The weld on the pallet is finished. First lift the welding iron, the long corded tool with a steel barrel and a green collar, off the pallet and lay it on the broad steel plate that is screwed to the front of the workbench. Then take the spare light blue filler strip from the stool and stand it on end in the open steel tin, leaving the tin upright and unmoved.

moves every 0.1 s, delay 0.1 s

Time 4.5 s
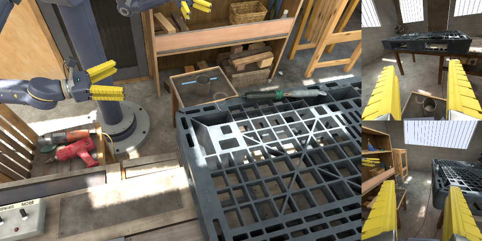C551 R449636405593507535535503406110e311637407 L524654549557507418418498442110e416683626

hold
R504500500
R509500500499500501500
R520499500499500503500
R532499501498499505500
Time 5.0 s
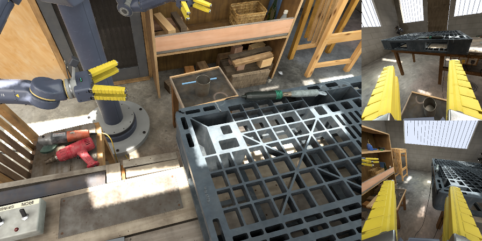C551 R452636405593508535535502406110e313637406 L525654549557507418418498442110e416683626

R539499501498499505500
R540499501497499505500e537469466
R539499500497500506500e538468468
R539499499497500506500e539477475
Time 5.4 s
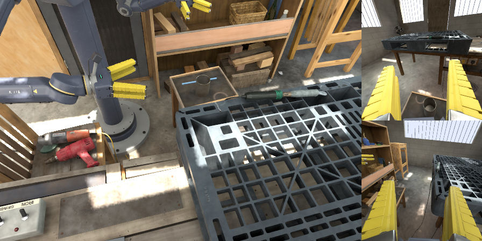C551 R466636406592515537537502407110e326627393 L524654549557507418418498442110e416683626

R538499500498500506500e540491485
R538499500498499506500e541502491
R542499501497499506500e547511497
R547499501496499506500e553519502
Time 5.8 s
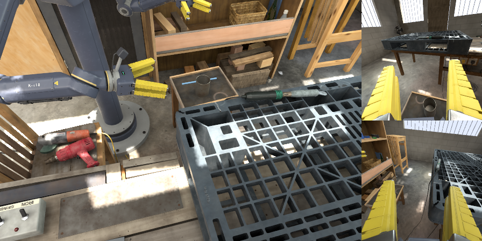C551 R485635406589525537538502407110e343623386 L524654549557507418418498442110e416683626

R551499501497500507500e559516504
R554498500497500508500e562506503
R556498500496500508500
R556499501496500509500
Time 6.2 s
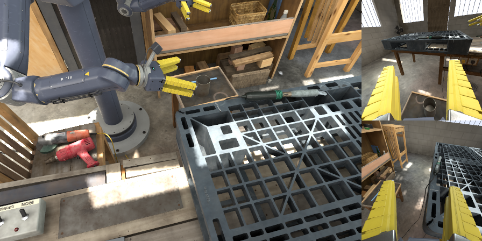C551 R508634407586535537539501408110e368629388 L525654549557507418418498442110e416683626

R556500501496502510500
R555501501496504510493
R555504501496506511500
R556506500496508513482
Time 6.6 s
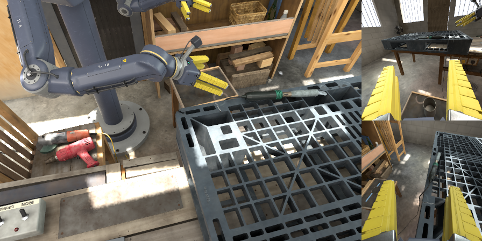C551 R531635408581549532536501407110e396624391 L524654549557507418418498442110e416683626

R555507500496510514500
R553508500496512515481
R548509500495512515500
R543508501496512514494
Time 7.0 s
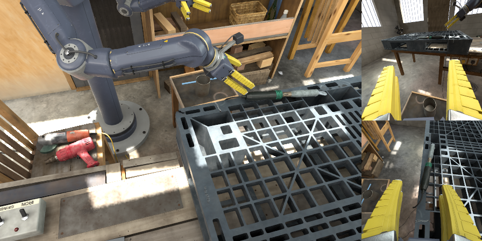C551 R552637408574564521525503403086e423614401 L524654549557507418418498442110e416683626

R533507500496511511500
R522506500497508507500
R511504500498505504500
hold
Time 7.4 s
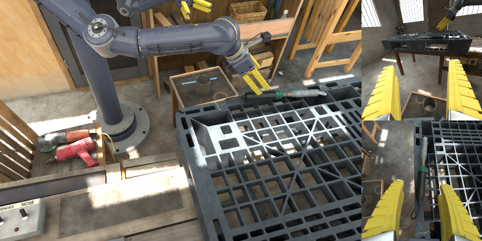C551 R567640408565576507511501401080e443603415 L525654549557507418418498442110e416683626

hold
hold
hold
hold
R500504500500500500496
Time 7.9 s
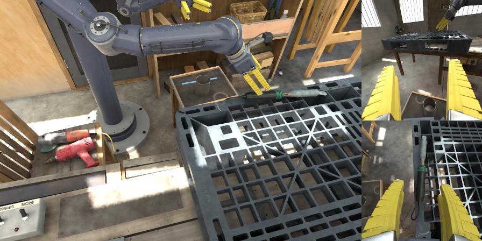C551 R567640409564577505509500400080e444602417 L525654549557507418418498442110e416683626

R501509500500499500488
R503517500
R504523500500500500480
R504526501
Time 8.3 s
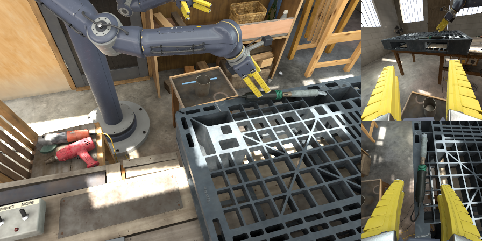C551 R568644408564577506510500400078e445604418 L524654549557507418418498442110e416683626

R504525501500500500486
R504523500
R504520500500500499495
R503516500
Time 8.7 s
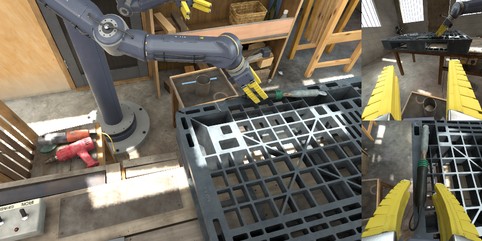C551 R569654409564577506510500400054e448607423 L524654549557507418418498442110e416683626

R502511500500500500500
R501505501
hold
R499500499499500500460
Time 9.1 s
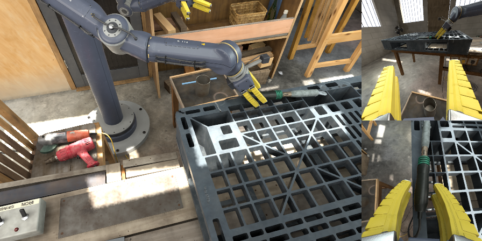C551 R571660409564577507510500400051e449608426 L525654549557507418418498442110e416683626

R500500499500500500460
R500500500500500500460
R500500500500500500468
hold
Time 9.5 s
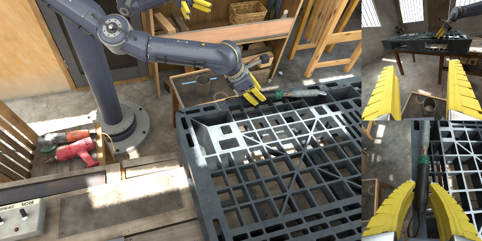C551 R571660409564577506510500400031e449609426 L524654549557507418418498442110e416683626

hold
hold
hold
hold
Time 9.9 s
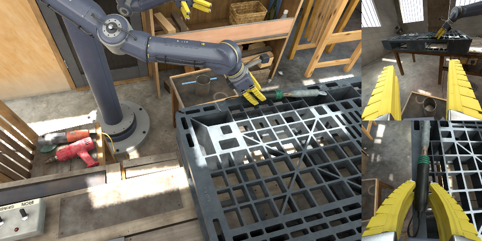C551 R571660409564577506510500400030e449608426 L524654549557507418418498442110e416683626

hold
R497499499
R492498497
R485497493500499500500
R481496492
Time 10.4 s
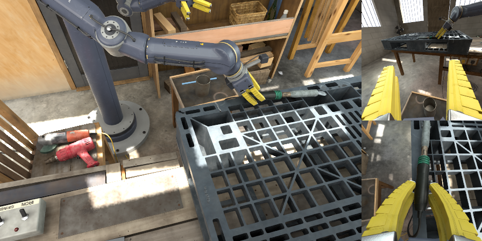C551 R569659408564577506510500400030e447609423 L524654549557507418418498442110e416683626

R478497491501498500500e475512477
R477498491
R477499491500498500500
R477499491
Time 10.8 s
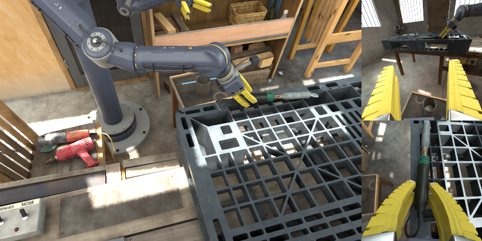C551 R561659405564577507511500401030e437614414 L524654549557507418418498443110e416683626

R478501491500498500500
R480503492
R485503493
R489503495501499500520
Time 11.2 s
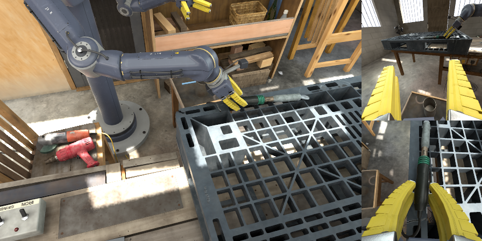C551 R551659401564577508513500401030e428616406 L524654549557507418418498443110e416683626

R494502497
hold
hold
hold
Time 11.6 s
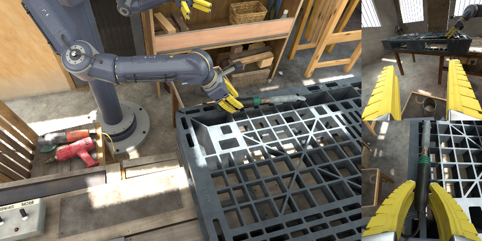C551 R548660400564576509514501401034e425617404 L524654549557507418418498442110e416683626

hold
R501499501
R505498501
R510497501499500500507
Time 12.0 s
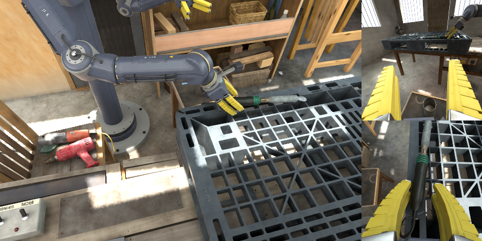C551 R548660400564576510514500401051e425617404 L524654549557507418418498442110e416683626

R520496503
R529494504500500500508
R534496504
R533497504
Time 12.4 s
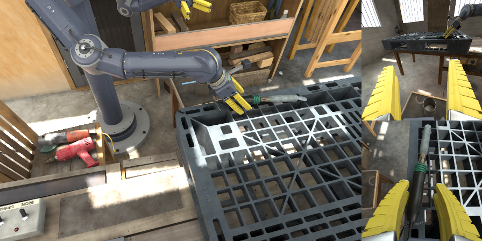C551 R556658401564577510515500401059e433614410 L524654549557507418418498442110e416683626

R525499503
R516500502
hold
hold
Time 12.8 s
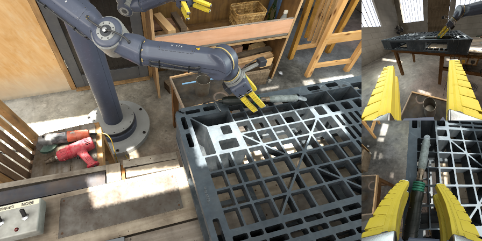C551 R566657402564577510515501401059e447607422 L525654549557507418418498442110e416683626

hold
hold
hold
hold
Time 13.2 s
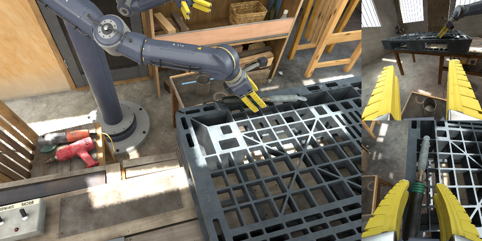C551 R567658402564577509514500401059e447607422 L525654549557507418418498442110e416683626

hold
R501500500
hold
hold
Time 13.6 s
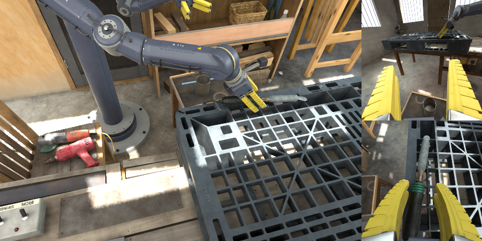C551 R567658402564577509514500401059e447607423 L524654549557507418418498442110e416683626

hold
hold
hold
hold
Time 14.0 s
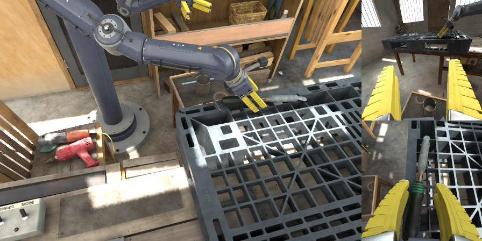C551 R567658402564577509514500401059e448607423 L524654549557507418418498442110e416683626

hold
hold
hold
R501502503500502500495
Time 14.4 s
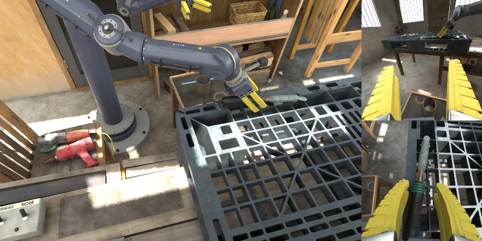C551 R567658402564576509514500401059e448607423 L524654549557507418418498442110e416683626

R503505505500504500490
R505506506500504500500
R505505506500504500500
hold
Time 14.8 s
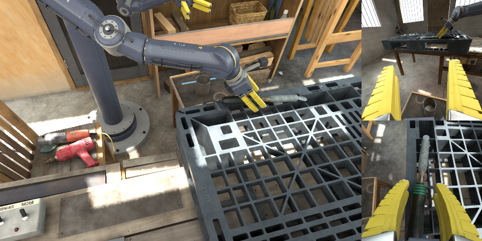C551 R568659403564577507511500401059e448608424 L524654549557507418418498442110e416683626

hold
R500500500
R500501500500500500460
R500501500500500500460
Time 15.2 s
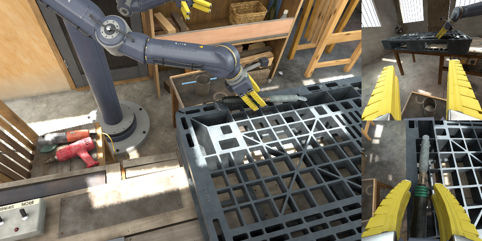C551 R569660405564577505508500400050e448609424 L524654549557507418418498442110e416683626

R500500501500500500460
R500499501500500500468
hold
hold
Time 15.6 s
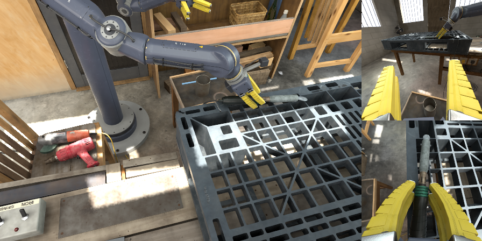C551 R569660405564577505508500400030e448609424 L524654549557507418418498442110e416683626

hold
hold
hold
hold
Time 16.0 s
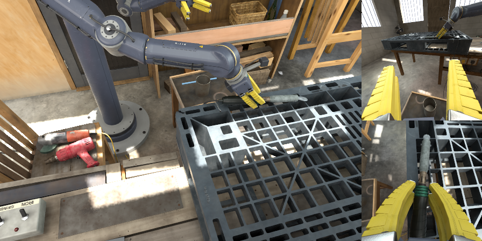C551 R569660405564577505508500400030e448609424 L524654549557507418418498442110e416683626

hold
R501495499
R502488499
R503476500
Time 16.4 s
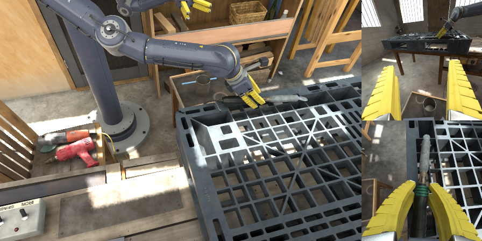C551 R569659405564577505508500400030e448608424 L525654549557507418418498442110e416683626

R503468501
R503462500
R503460500
R503459499
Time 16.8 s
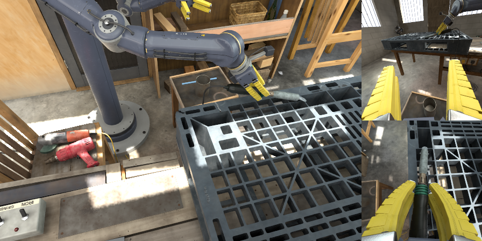C551 R570648405564577505508500400030e449602422 L525654549557507418418498442110e416683626

R501461499
R495463495
R487466490500499500500
R474475481500498501500e478497473
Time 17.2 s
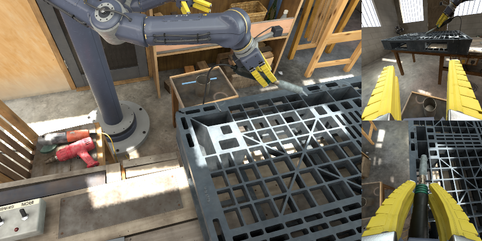C551 R571633404564577505508500400029e449594419 L525654549557507418418498442110e416683626

R463484476500497501500
R456494471501497501500
R454498470501497501500
R453501471500497501500
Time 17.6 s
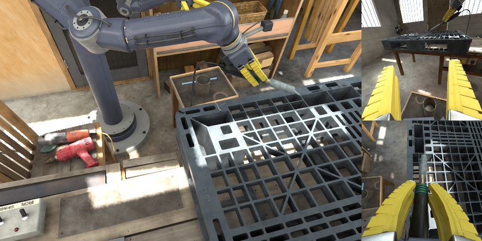C551 R557624394562578506511499401029e436594406 L524654549557507418418498443110e416683626

R452501471500497501500
R452501470500497501500
R453501470500497501500
R452501470500497501500
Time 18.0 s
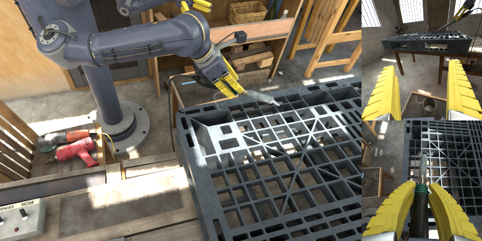C551 R539624383561579508515499401029e418596392 L524654549557507418418498443110e416683626

R452500470501497501500
R452500470501497502500
R453501471500497502500
R453500471499497501500
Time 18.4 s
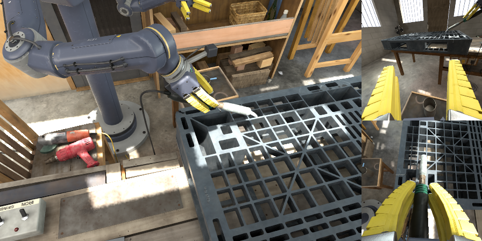C551 R517625369559580511519500402029e401595384 L524654549557507418418498443110e416683626

R453500470500497501500
R453500470500497501500
R453500471500497501500
R453500471500498501500
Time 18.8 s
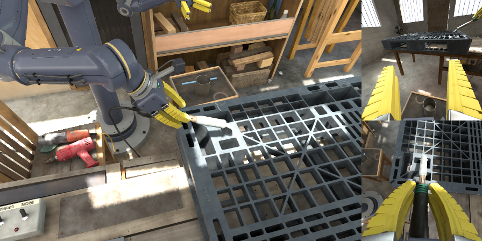C551 R500625357557581513523500403029e385593378 L524654549557507418418498443110e416683626

R453500470500498502500
R453500471500497502500
R453500471500497501500
R453502471499497501500
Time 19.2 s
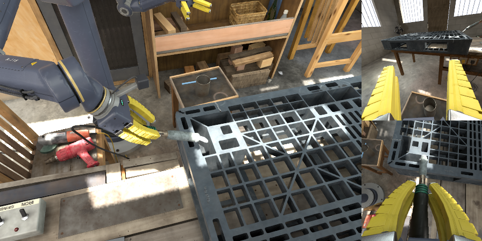C551 R477626343554582516528500404029e371590376 L525654549557507418418498443110e416683626

R454505471499498501500
R457514474500498502500
R461524476500498502500
R471537481500498501500
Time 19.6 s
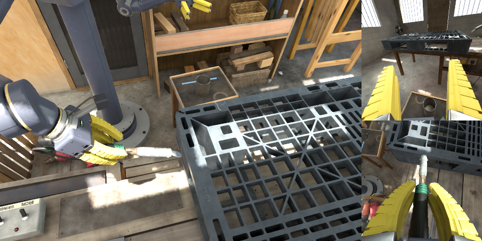C551 R458629330553583517531500405029e361588375 L524654549557507418418498443110e416683626

R480546487
R490552494
R496552498499500501500
R499547500
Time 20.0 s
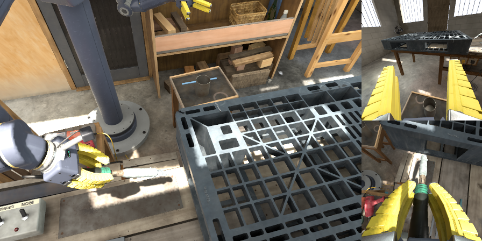C551 R449645324552584519533501406029e359593376 L524654549557507418418498443110e416683626

R499539500
R499527500
R499515500
R500506500
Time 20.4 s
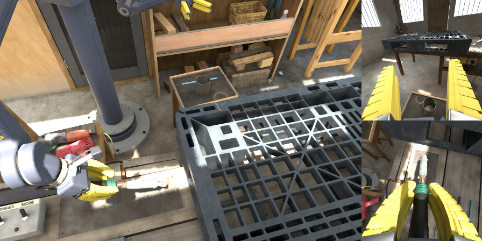C551 R449664324551584518533500406029e362600377 L524654549557507418418498442110e416683626

hold
R500499500500500499500
hold
R499499500
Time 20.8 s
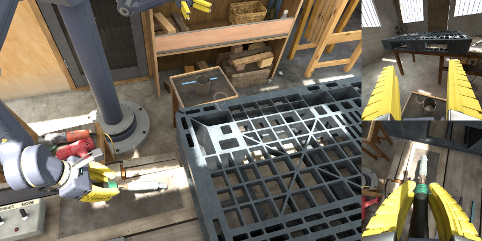C551 R449667324551584518533500406029e363601377 L525654549557507418418498442110e416683626

hold
hold
hold
hold
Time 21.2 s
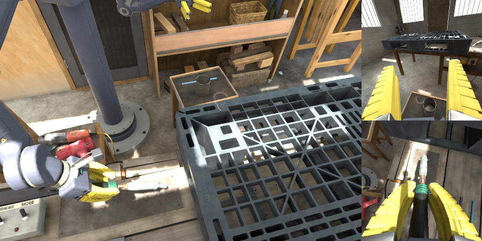C551 R449667324551584518533500406029e362601377 L524654549557507418418498442110e416683626

hold
hold
hold
hold
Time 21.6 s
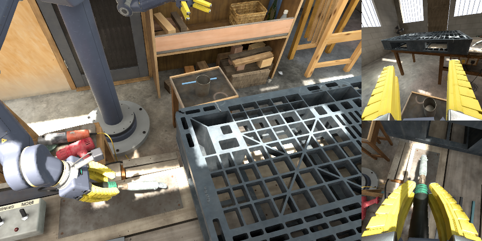C551 R449667324551584518533500406029e362601377 L524654549557507418418498442110e416683626

hold
hold
hold
hold
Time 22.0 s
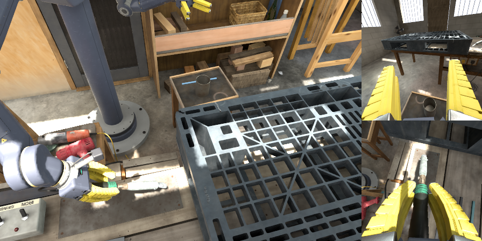C551 R449667324551584518533500406029e362601377 L524654549557507418418498442110e416683626

hold
hold
hold
hold
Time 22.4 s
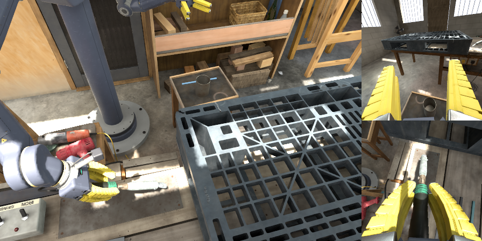C551 R449667324551584518533500406029e362601377 L524654549557507418418498442110e416683626

hold
hold
hold
hold
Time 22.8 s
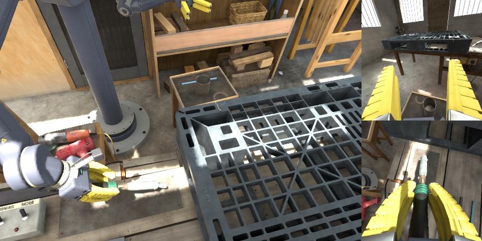C551 R449667324551584518533500406029e362601377 L524654549557507418418498442110e416683626

R499504500
R499510499
R498515499
R497518499
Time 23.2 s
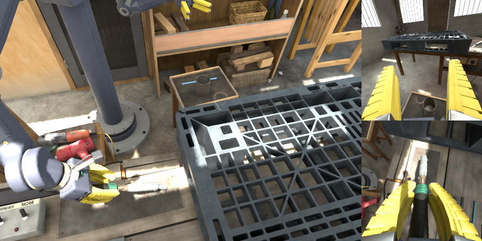C551 R448670324551584518533500406029e363602378 L524654549557507418418498442110e416683626

R494523499
R492528498
R491530497
R492530497
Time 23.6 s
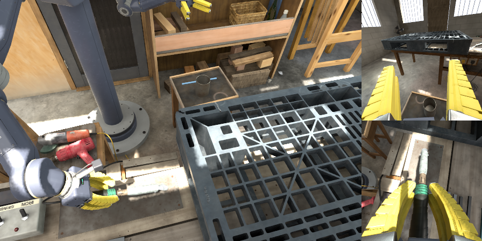C551 R446679323552583518533500406030e365607379 L524654549557507418418498442110e416683626

R493528497
R494525498
R495519499
R497514499
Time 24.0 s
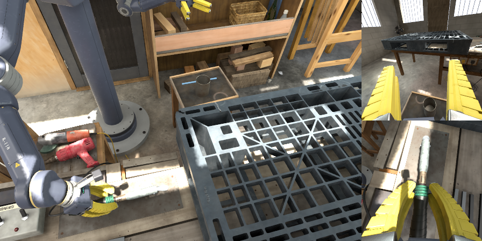C551 R443692322552583518533500406030e370613381 L524654549557507418418498442110e416683626

R498511499
R499510500
hold
R500502500
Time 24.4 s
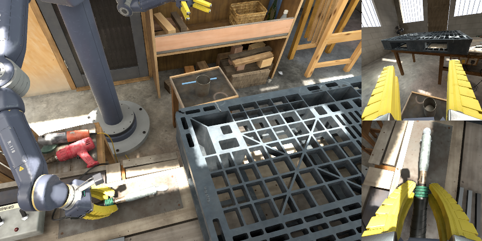C551 R442697322552584518533500406029e373616383 L524654549557507418418498442110e416683626

hold
hold
hold
hold
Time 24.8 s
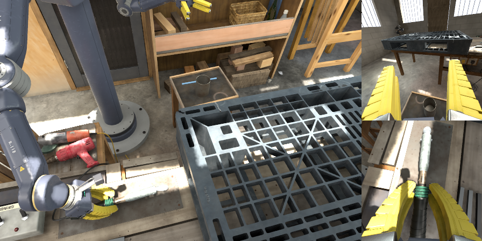C551 R442697322552584518533500406029e374617383 L524654549557507418418498442110e416683626

hold
hold
R500500500500500500516
hold
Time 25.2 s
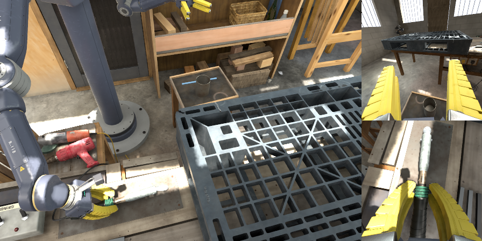C551 R442697322552584518533500406029e374617383 L524654549557507418418498442110e416683626

hold
hold
hold
hold
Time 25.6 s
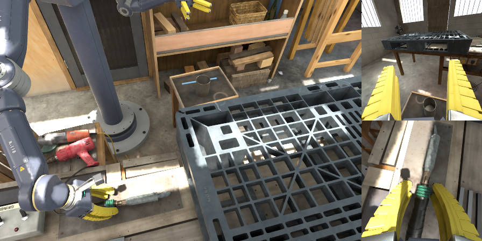C551 R442697322552584518533500406046e374617383 L524654549557507418418498442110e416683626

R500497500500500500503
R499492499
R497483499500500500513
R495472498
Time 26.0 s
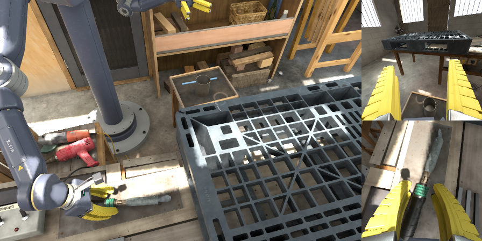C551 R442694322552584518533500406054e373616382 L524654549557507418418498442110e416683626

R493461497500500500507
R490453496
R488453497500499500503
R488457497
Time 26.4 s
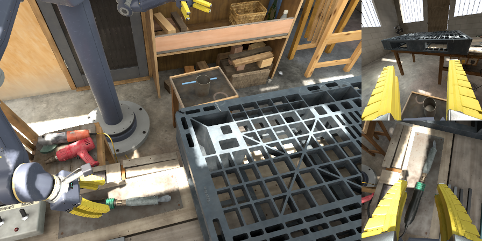C551 R438677320551584517533500406071e362606379 L524654549557507418418498443110e416683626

R492467497
R495478498501500500500
R497489499
hold
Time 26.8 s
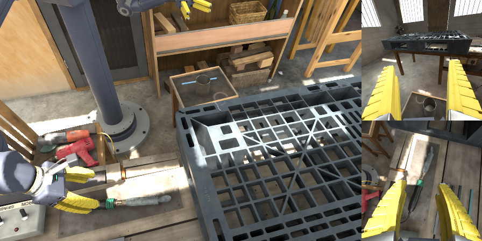C551 R435665319551584518533500406071e355598377 L524654549557507418418498442110e416683626

hold
hold
hold
L498505499501498499500
L496512498502496499500
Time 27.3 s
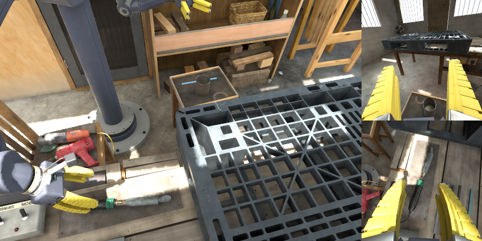C551 R435664319551584518533500406071e355598377 L524655549558507419418498442110e416683626

L493523496503493498500
L490534495503489496500
L486546495503487494500
L484553496503487493500
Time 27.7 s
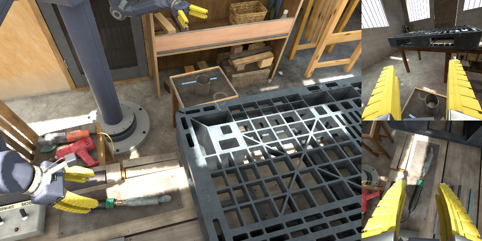C551 R435664319551584518533500406071e355598377 L521666547567507426426504433110e406686620

L486551498502489494500
L489544500500491495500
L491537502499494497500e490497515
L493534505499495500500e496497517
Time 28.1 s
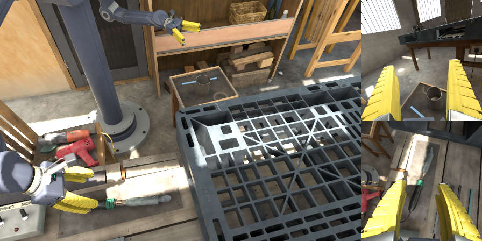C551 R435664319551584518533500406071e355598377 L516684546577503436437511423110e391686617

L493536506499495504500e492499504
L493540507498494506500e484501486
L493537507496494506500e477503467
L495533507494494506500
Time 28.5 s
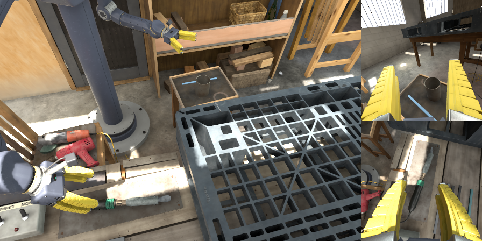C551 R435664319551584518533500406071e355598377 L512702549582505444443506418110e386686618

L496531508492493509500
L497530509492493512500
L498526507493493514500
L497522504494494514492
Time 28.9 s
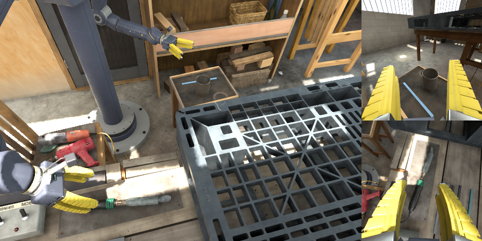C551 R435664319551584518533500406071e355598377 L511715552586511451452489413110e380686606

L496525503493495514500
L496529502492495515485e526496540
R500500500 L496527499494495514500e532494540
L496522499498496514488e535493539
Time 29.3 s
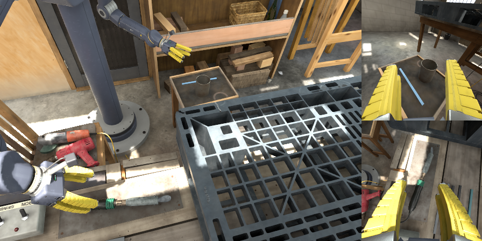C551 R435664319551584518534500406071e355598377 L509726553587524456464469412096e387685620

L496515498500496513500e534493531
L496513495501496514492
L497511494502496514500
L497509493502495515491
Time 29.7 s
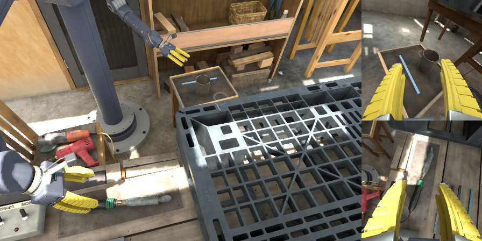C551 R435664319551584518534500406071e355598377 L508732552583540461476463410082e399683633

L496509492503494518500
L496509491504494520489
L496508491505494521500
L496507489506493522486
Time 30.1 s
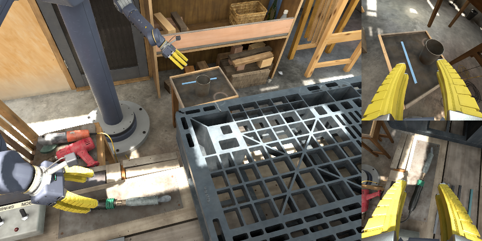C551 R435664319551584518534500406071e355598377 L506736549575559469491463408069e410682633

L498506490507493524500
L499506491508494525485
L502508493509494526500
L505510495510495528482e528501451
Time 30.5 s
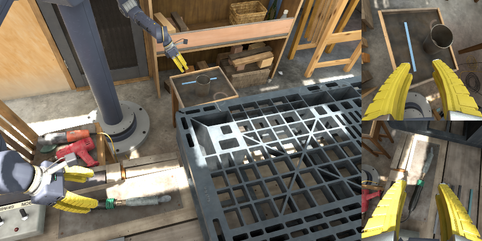C551 R435664319551584518533500406071e355597377 L505739545553583482511472405049e419683623

L511515501510496528500
L514522506509498527491
L513532508507500522500
L509540506504501516500
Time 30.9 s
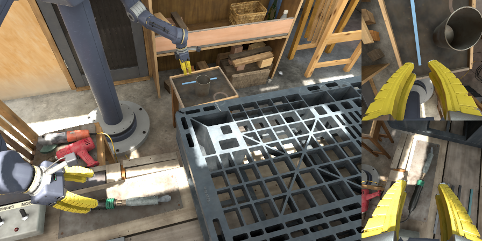C551 R435664319551584518533500406071e355597377 L510747546513599497524494403031e434682605

L504540505502501510500
L502535502501500505500
L500525500
L500516500
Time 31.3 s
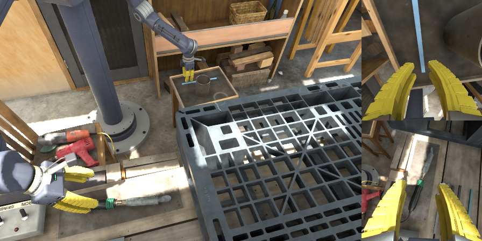C551 R435664319551584518534500406071e355598377 L511762548500600500523500403031e445677597

L500507501
hold
L500500500
hold
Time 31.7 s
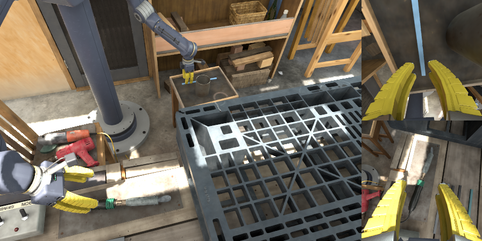C551 R435664319551584518533500406071e355598377 L511766548500600500523500403031e446677596

L500501500500500500497
L500502499
L501504498
L501505498
L500506499
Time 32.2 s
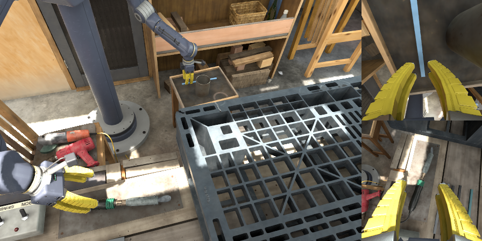C551 R435664319551584518533500406071e355598377 L511767547500600500523500403029e446677595

L499506499
L500505499
L500505500
L500505500
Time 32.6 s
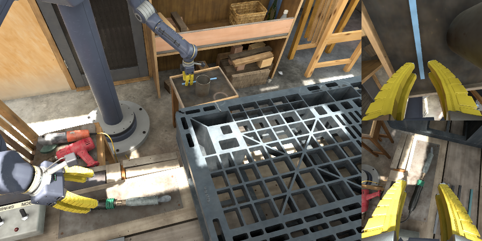C551 R435664319551584518533500406071e355598377 L511770547500600500523500403029e447676593

L500506500
L500506500
L500505500
L500505500
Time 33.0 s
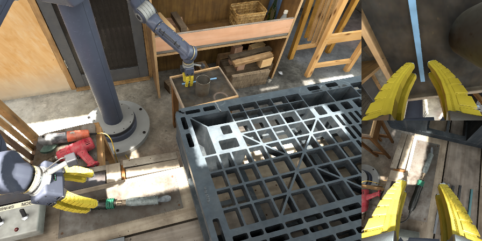C551 R435664319551584518533500406071e355598377 L511772547500600500523500403029e448676592

L500500500
hold
hold
hold
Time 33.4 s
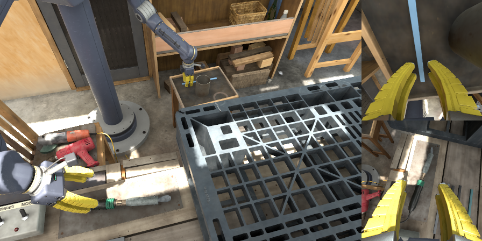C551 R435664319551584518533500406071e355598377 L511772547500600500523500403029e448676592

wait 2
L500500500500500500490
L500500500500500500490
L500500500500500500490
L500500500500500500482
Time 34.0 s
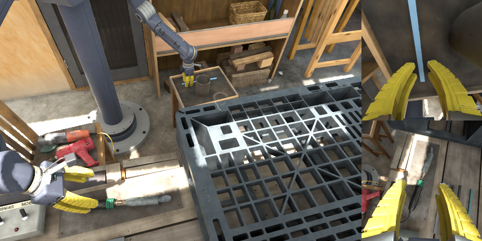C551 R435664319551584518533500406071e355598377 L511772547500600500523500403027e448676592

hold
hold
hold
hold
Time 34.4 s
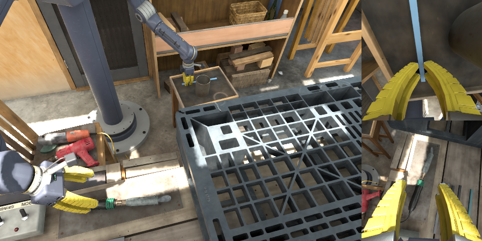C551 R435664319551584518533500406071e355598377 L511772547500600500523500403010e448676592

L500494500
L500487500499500501500
L501477499498498503500
L501468499497496505500
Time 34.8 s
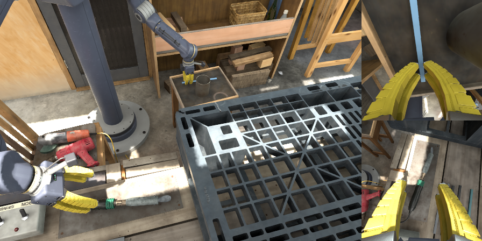C551 R435664319551584518533500406071e355598377 L511768547499600499524499403009e447676594

L502462497495493508500
L504460495494491512500
L506462492493490514500
L504476494496493510500
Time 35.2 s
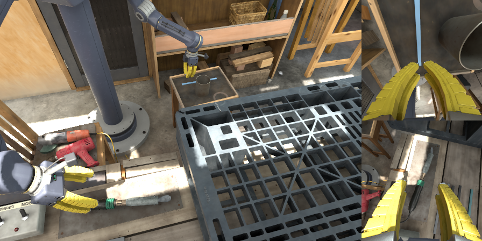C551 R435664319551584518533500406071e355598377 L512754546490599492533496406009e448676596

L501492498499497504500
hold
hold
L500502501501501498503
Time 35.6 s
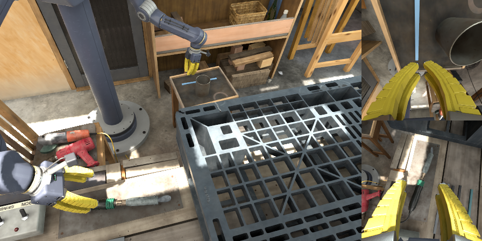C551 R435664319551584518533500406071e355598377 L513748544482598487539495408009e450675595

L499506502502503496516
L497513504504506493500
L497519505505507491524
L496525505506507490500
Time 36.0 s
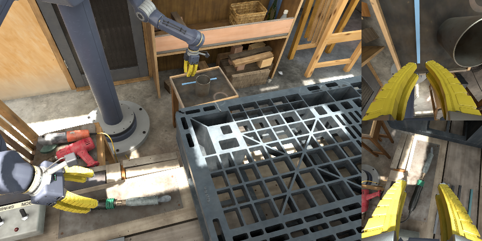C551 R435664319551584518533500406071e355598377 L513752545489599492533496406024e449676595

L497529505505507491500
L498529503504505494497
L499526502502503496496
L499520500
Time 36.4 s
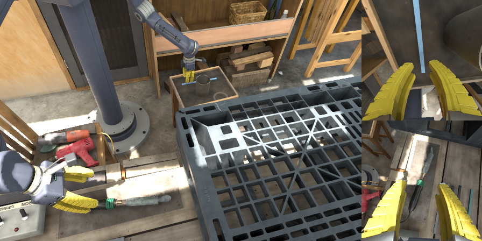C551 R435664319551584518533500406071e355598377 L512764547499600500525500403034e447677596

L499513501500500499506
L500506500
hold
hold
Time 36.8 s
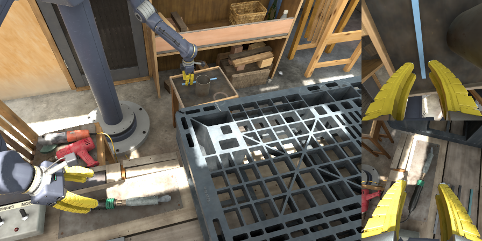C551 R435664319551584518533500406071e355598377 L511769547500600500524500403031e447676594

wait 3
L500501500500500500507
L501503499
L501504498
L500504499
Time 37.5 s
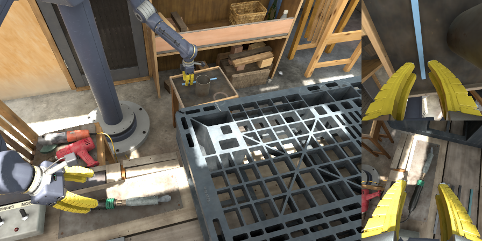C551 R435664319551584518533500406071e355598377 L511770547500600500524500403029e448676594

L500504500
L500504500
L500504499
L500504499
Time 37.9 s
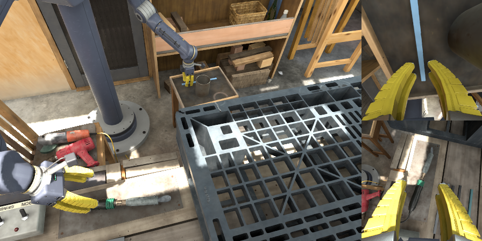C551 R435664319551584518533500406071e355598377 L511772547500600500524500403029e448676593

L500504500
L500505501
L500506501500500500507
L500500500
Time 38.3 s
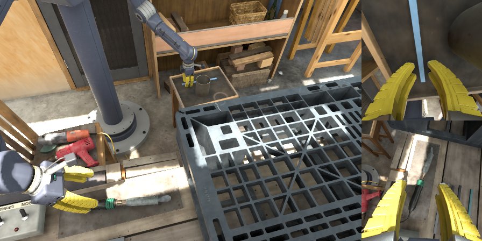C551 R435664319551584518533500406071e355598377 L512772546500600500524500403029e449675592

hold
hold
L500500501500500500515
hold
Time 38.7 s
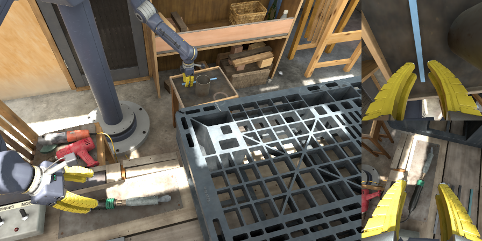C551 R435664319551584518533500406071e355598377 L512772546500600500524500403027e449676592

hold
L500501500500500500490
L500501500500500500490
L500501500500500500490
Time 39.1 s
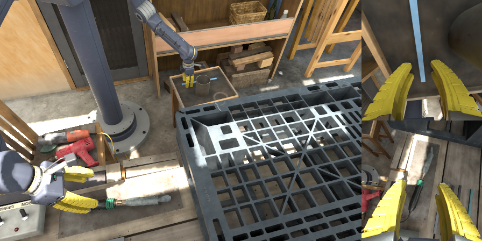C551 R435664319551584518533500406071e355598377 L512772547500600500524500403043e449676592

L500501500500500500490
L500501500500500500473
hold
hold
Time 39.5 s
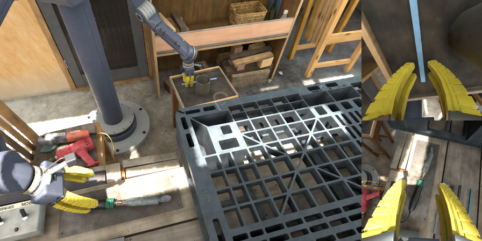C551 R435664319551584518533500406071e355598377 L512772547500600500524500403026e449676592

hold
L500500500
L500500500500500500497
hold
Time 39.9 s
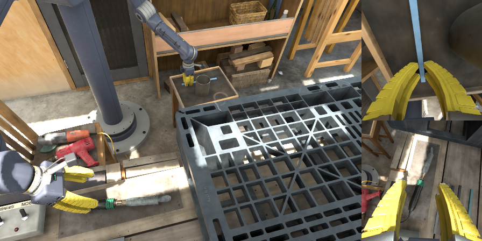C551 R435664319551584518533500406071e355598377 L512772547500600500524500403010e449676592

L500499500
L500495500
L500488500
L501477500498498503500
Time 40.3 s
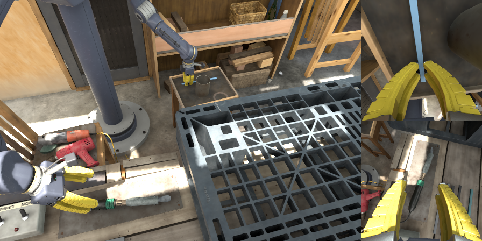C551 R435664319551584518533500406071e355598377 L512771547500600500524500403009e448676593

L502467498497496505500
L504460496495493509500
L504458493494490512500
L506459491493488514500
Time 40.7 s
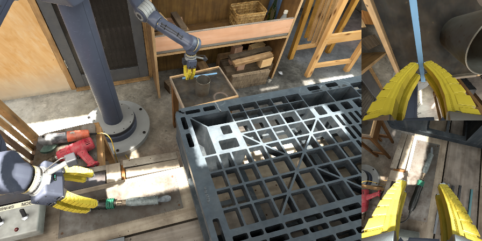C551 R435664319551584518533500406071e355598377 L513756545492599494532497405009e448676596

L506462489493488515500
L506463487493488514500
L506463485493487514500
L506463484492487514500
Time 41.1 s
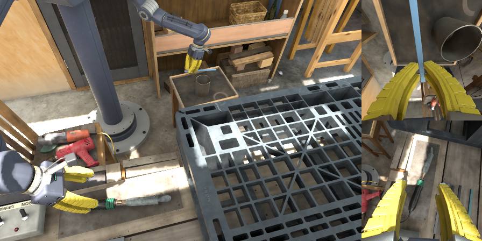C551 R435664319551584518533500406071e355598377 L515740541475595480549494413009e453673593

L506463483491487513500
L506464481491487512500e512491488
L507464480491488512500e511491488
L507464478490488512500
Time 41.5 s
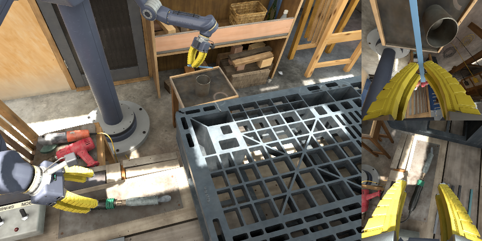C551 R435664319551584518533500406071e355598377 L518724533464585462566494425009e458670589

L506464478490488511500
L506464476489488511500
L506466475488488510500
L506469475487488509500
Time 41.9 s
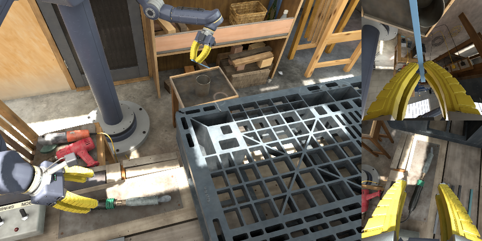C551 R435664319551584518533500406071e355598377 L520711525461574445578495437009e462667586

L505472474487488509500
L504477473487489508500e494502486
L503482474486490507500e491503484
L502488480489492506500e492503488
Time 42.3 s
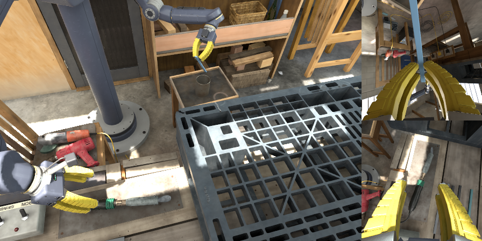C551 R435664319551584518533500406071e355598377 L523698512464555424589495454009e462666582

L501493487493494504500
L501497493496497502500
hold
hold
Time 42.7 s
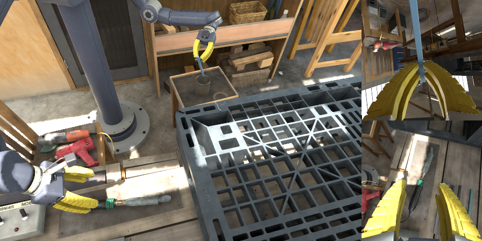C551 R435664319551584518533500406071e355598377 L523695507467545417592495461009e459667578

hold
L500505502
L501513503
L502523504
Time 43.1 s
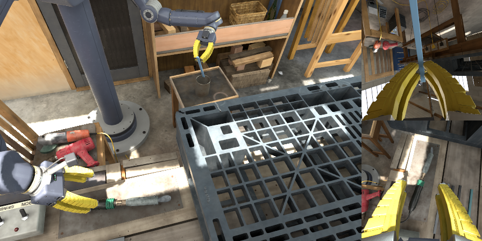C551 R435664319551584518533500406071e355598377 L524696507467545417592495461009e460667578

L503530504
L503535505
L503536506
L503535506
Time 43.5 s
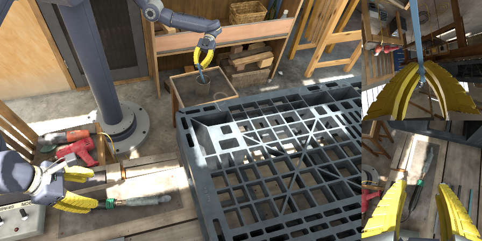C551 R435664319551584518533500406071e355598377 L525710509467544417592495461009e462665578

L503533506
L503527504
L502520503
L502514502
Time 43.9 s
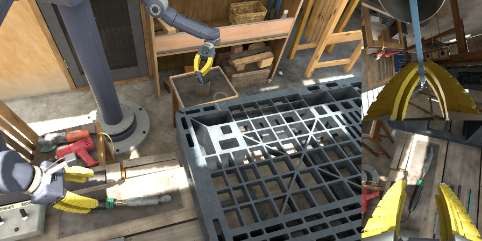C551 R435664319551584518533500406071e355597377 L526721511467544417592495461009e469660579

L502511502
L501506501
hold
L500501500
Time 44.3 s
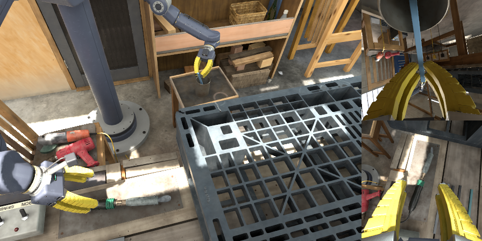C551 R435664319551584518533500406071e355598377 L526726512467545417592495461009e473656579

hold
hold
L500500500500500500518
hold
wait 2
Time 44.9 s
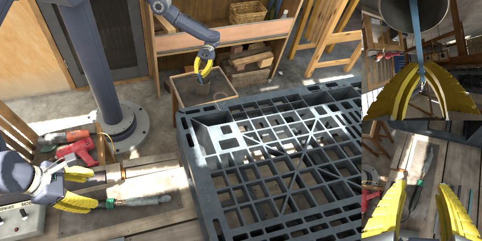C551 R435664319551584518533500406071e355598377 L526726512467545417592495461009e473656579

hold
hold
L500499501500500500503
L502498504
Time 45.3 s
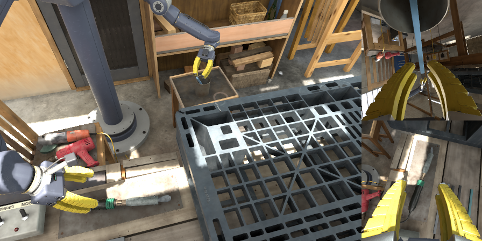C551 R435664319551584518533500406071e355598377 L526726512467545417592495461027e473656579

L504495509500500500510
L507487517
L509479523500500500504
L511467526
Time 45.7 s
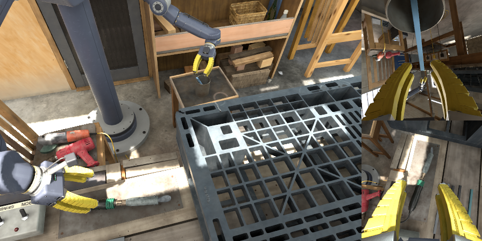C551 R435664319551584518533500406071e355598377 L527725515467545417592495461042e471658581

L510460526
L509460523
L508466518499501500503
L505476513
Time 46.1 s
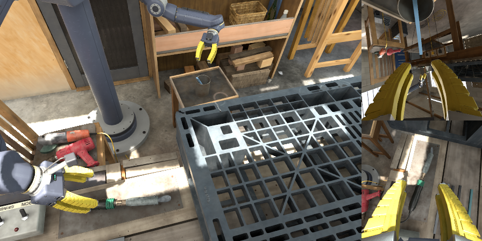C551 R435664319551584518533500406071e355598377 L532708527468546417592495462046e467663588

L503485508
hold
L501498501e501499497
hold
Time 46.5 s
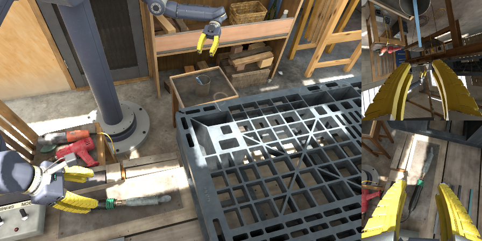C551 R435664319551584518533500406071e355598377 L533701531468545417592494461050e468663591

hold
hold
hold
hold
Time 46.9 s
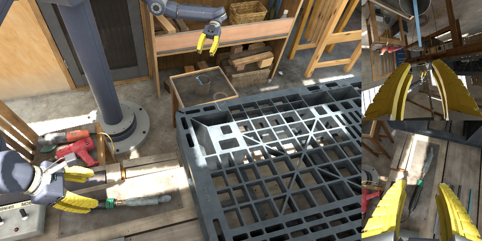C551 R435664319551584518533500406071e355598377 L533701531467545417592494461050e468663590

hold
hold
hold
hold
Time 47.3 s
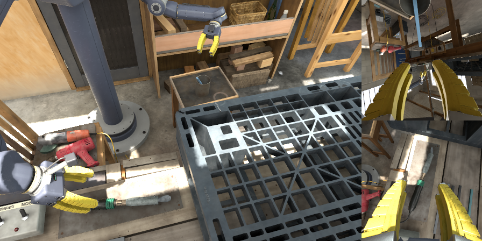C551 R435664319551584518533500406071e355598377 L533701531467545417592494461050e468663590

hold
hold
hold
hold
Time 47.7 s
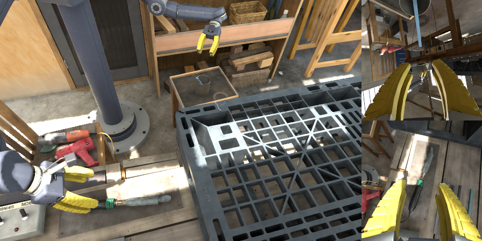C551 R435664319551584518533500406071e355598377 L533701531467545417592494461050e468663590

done
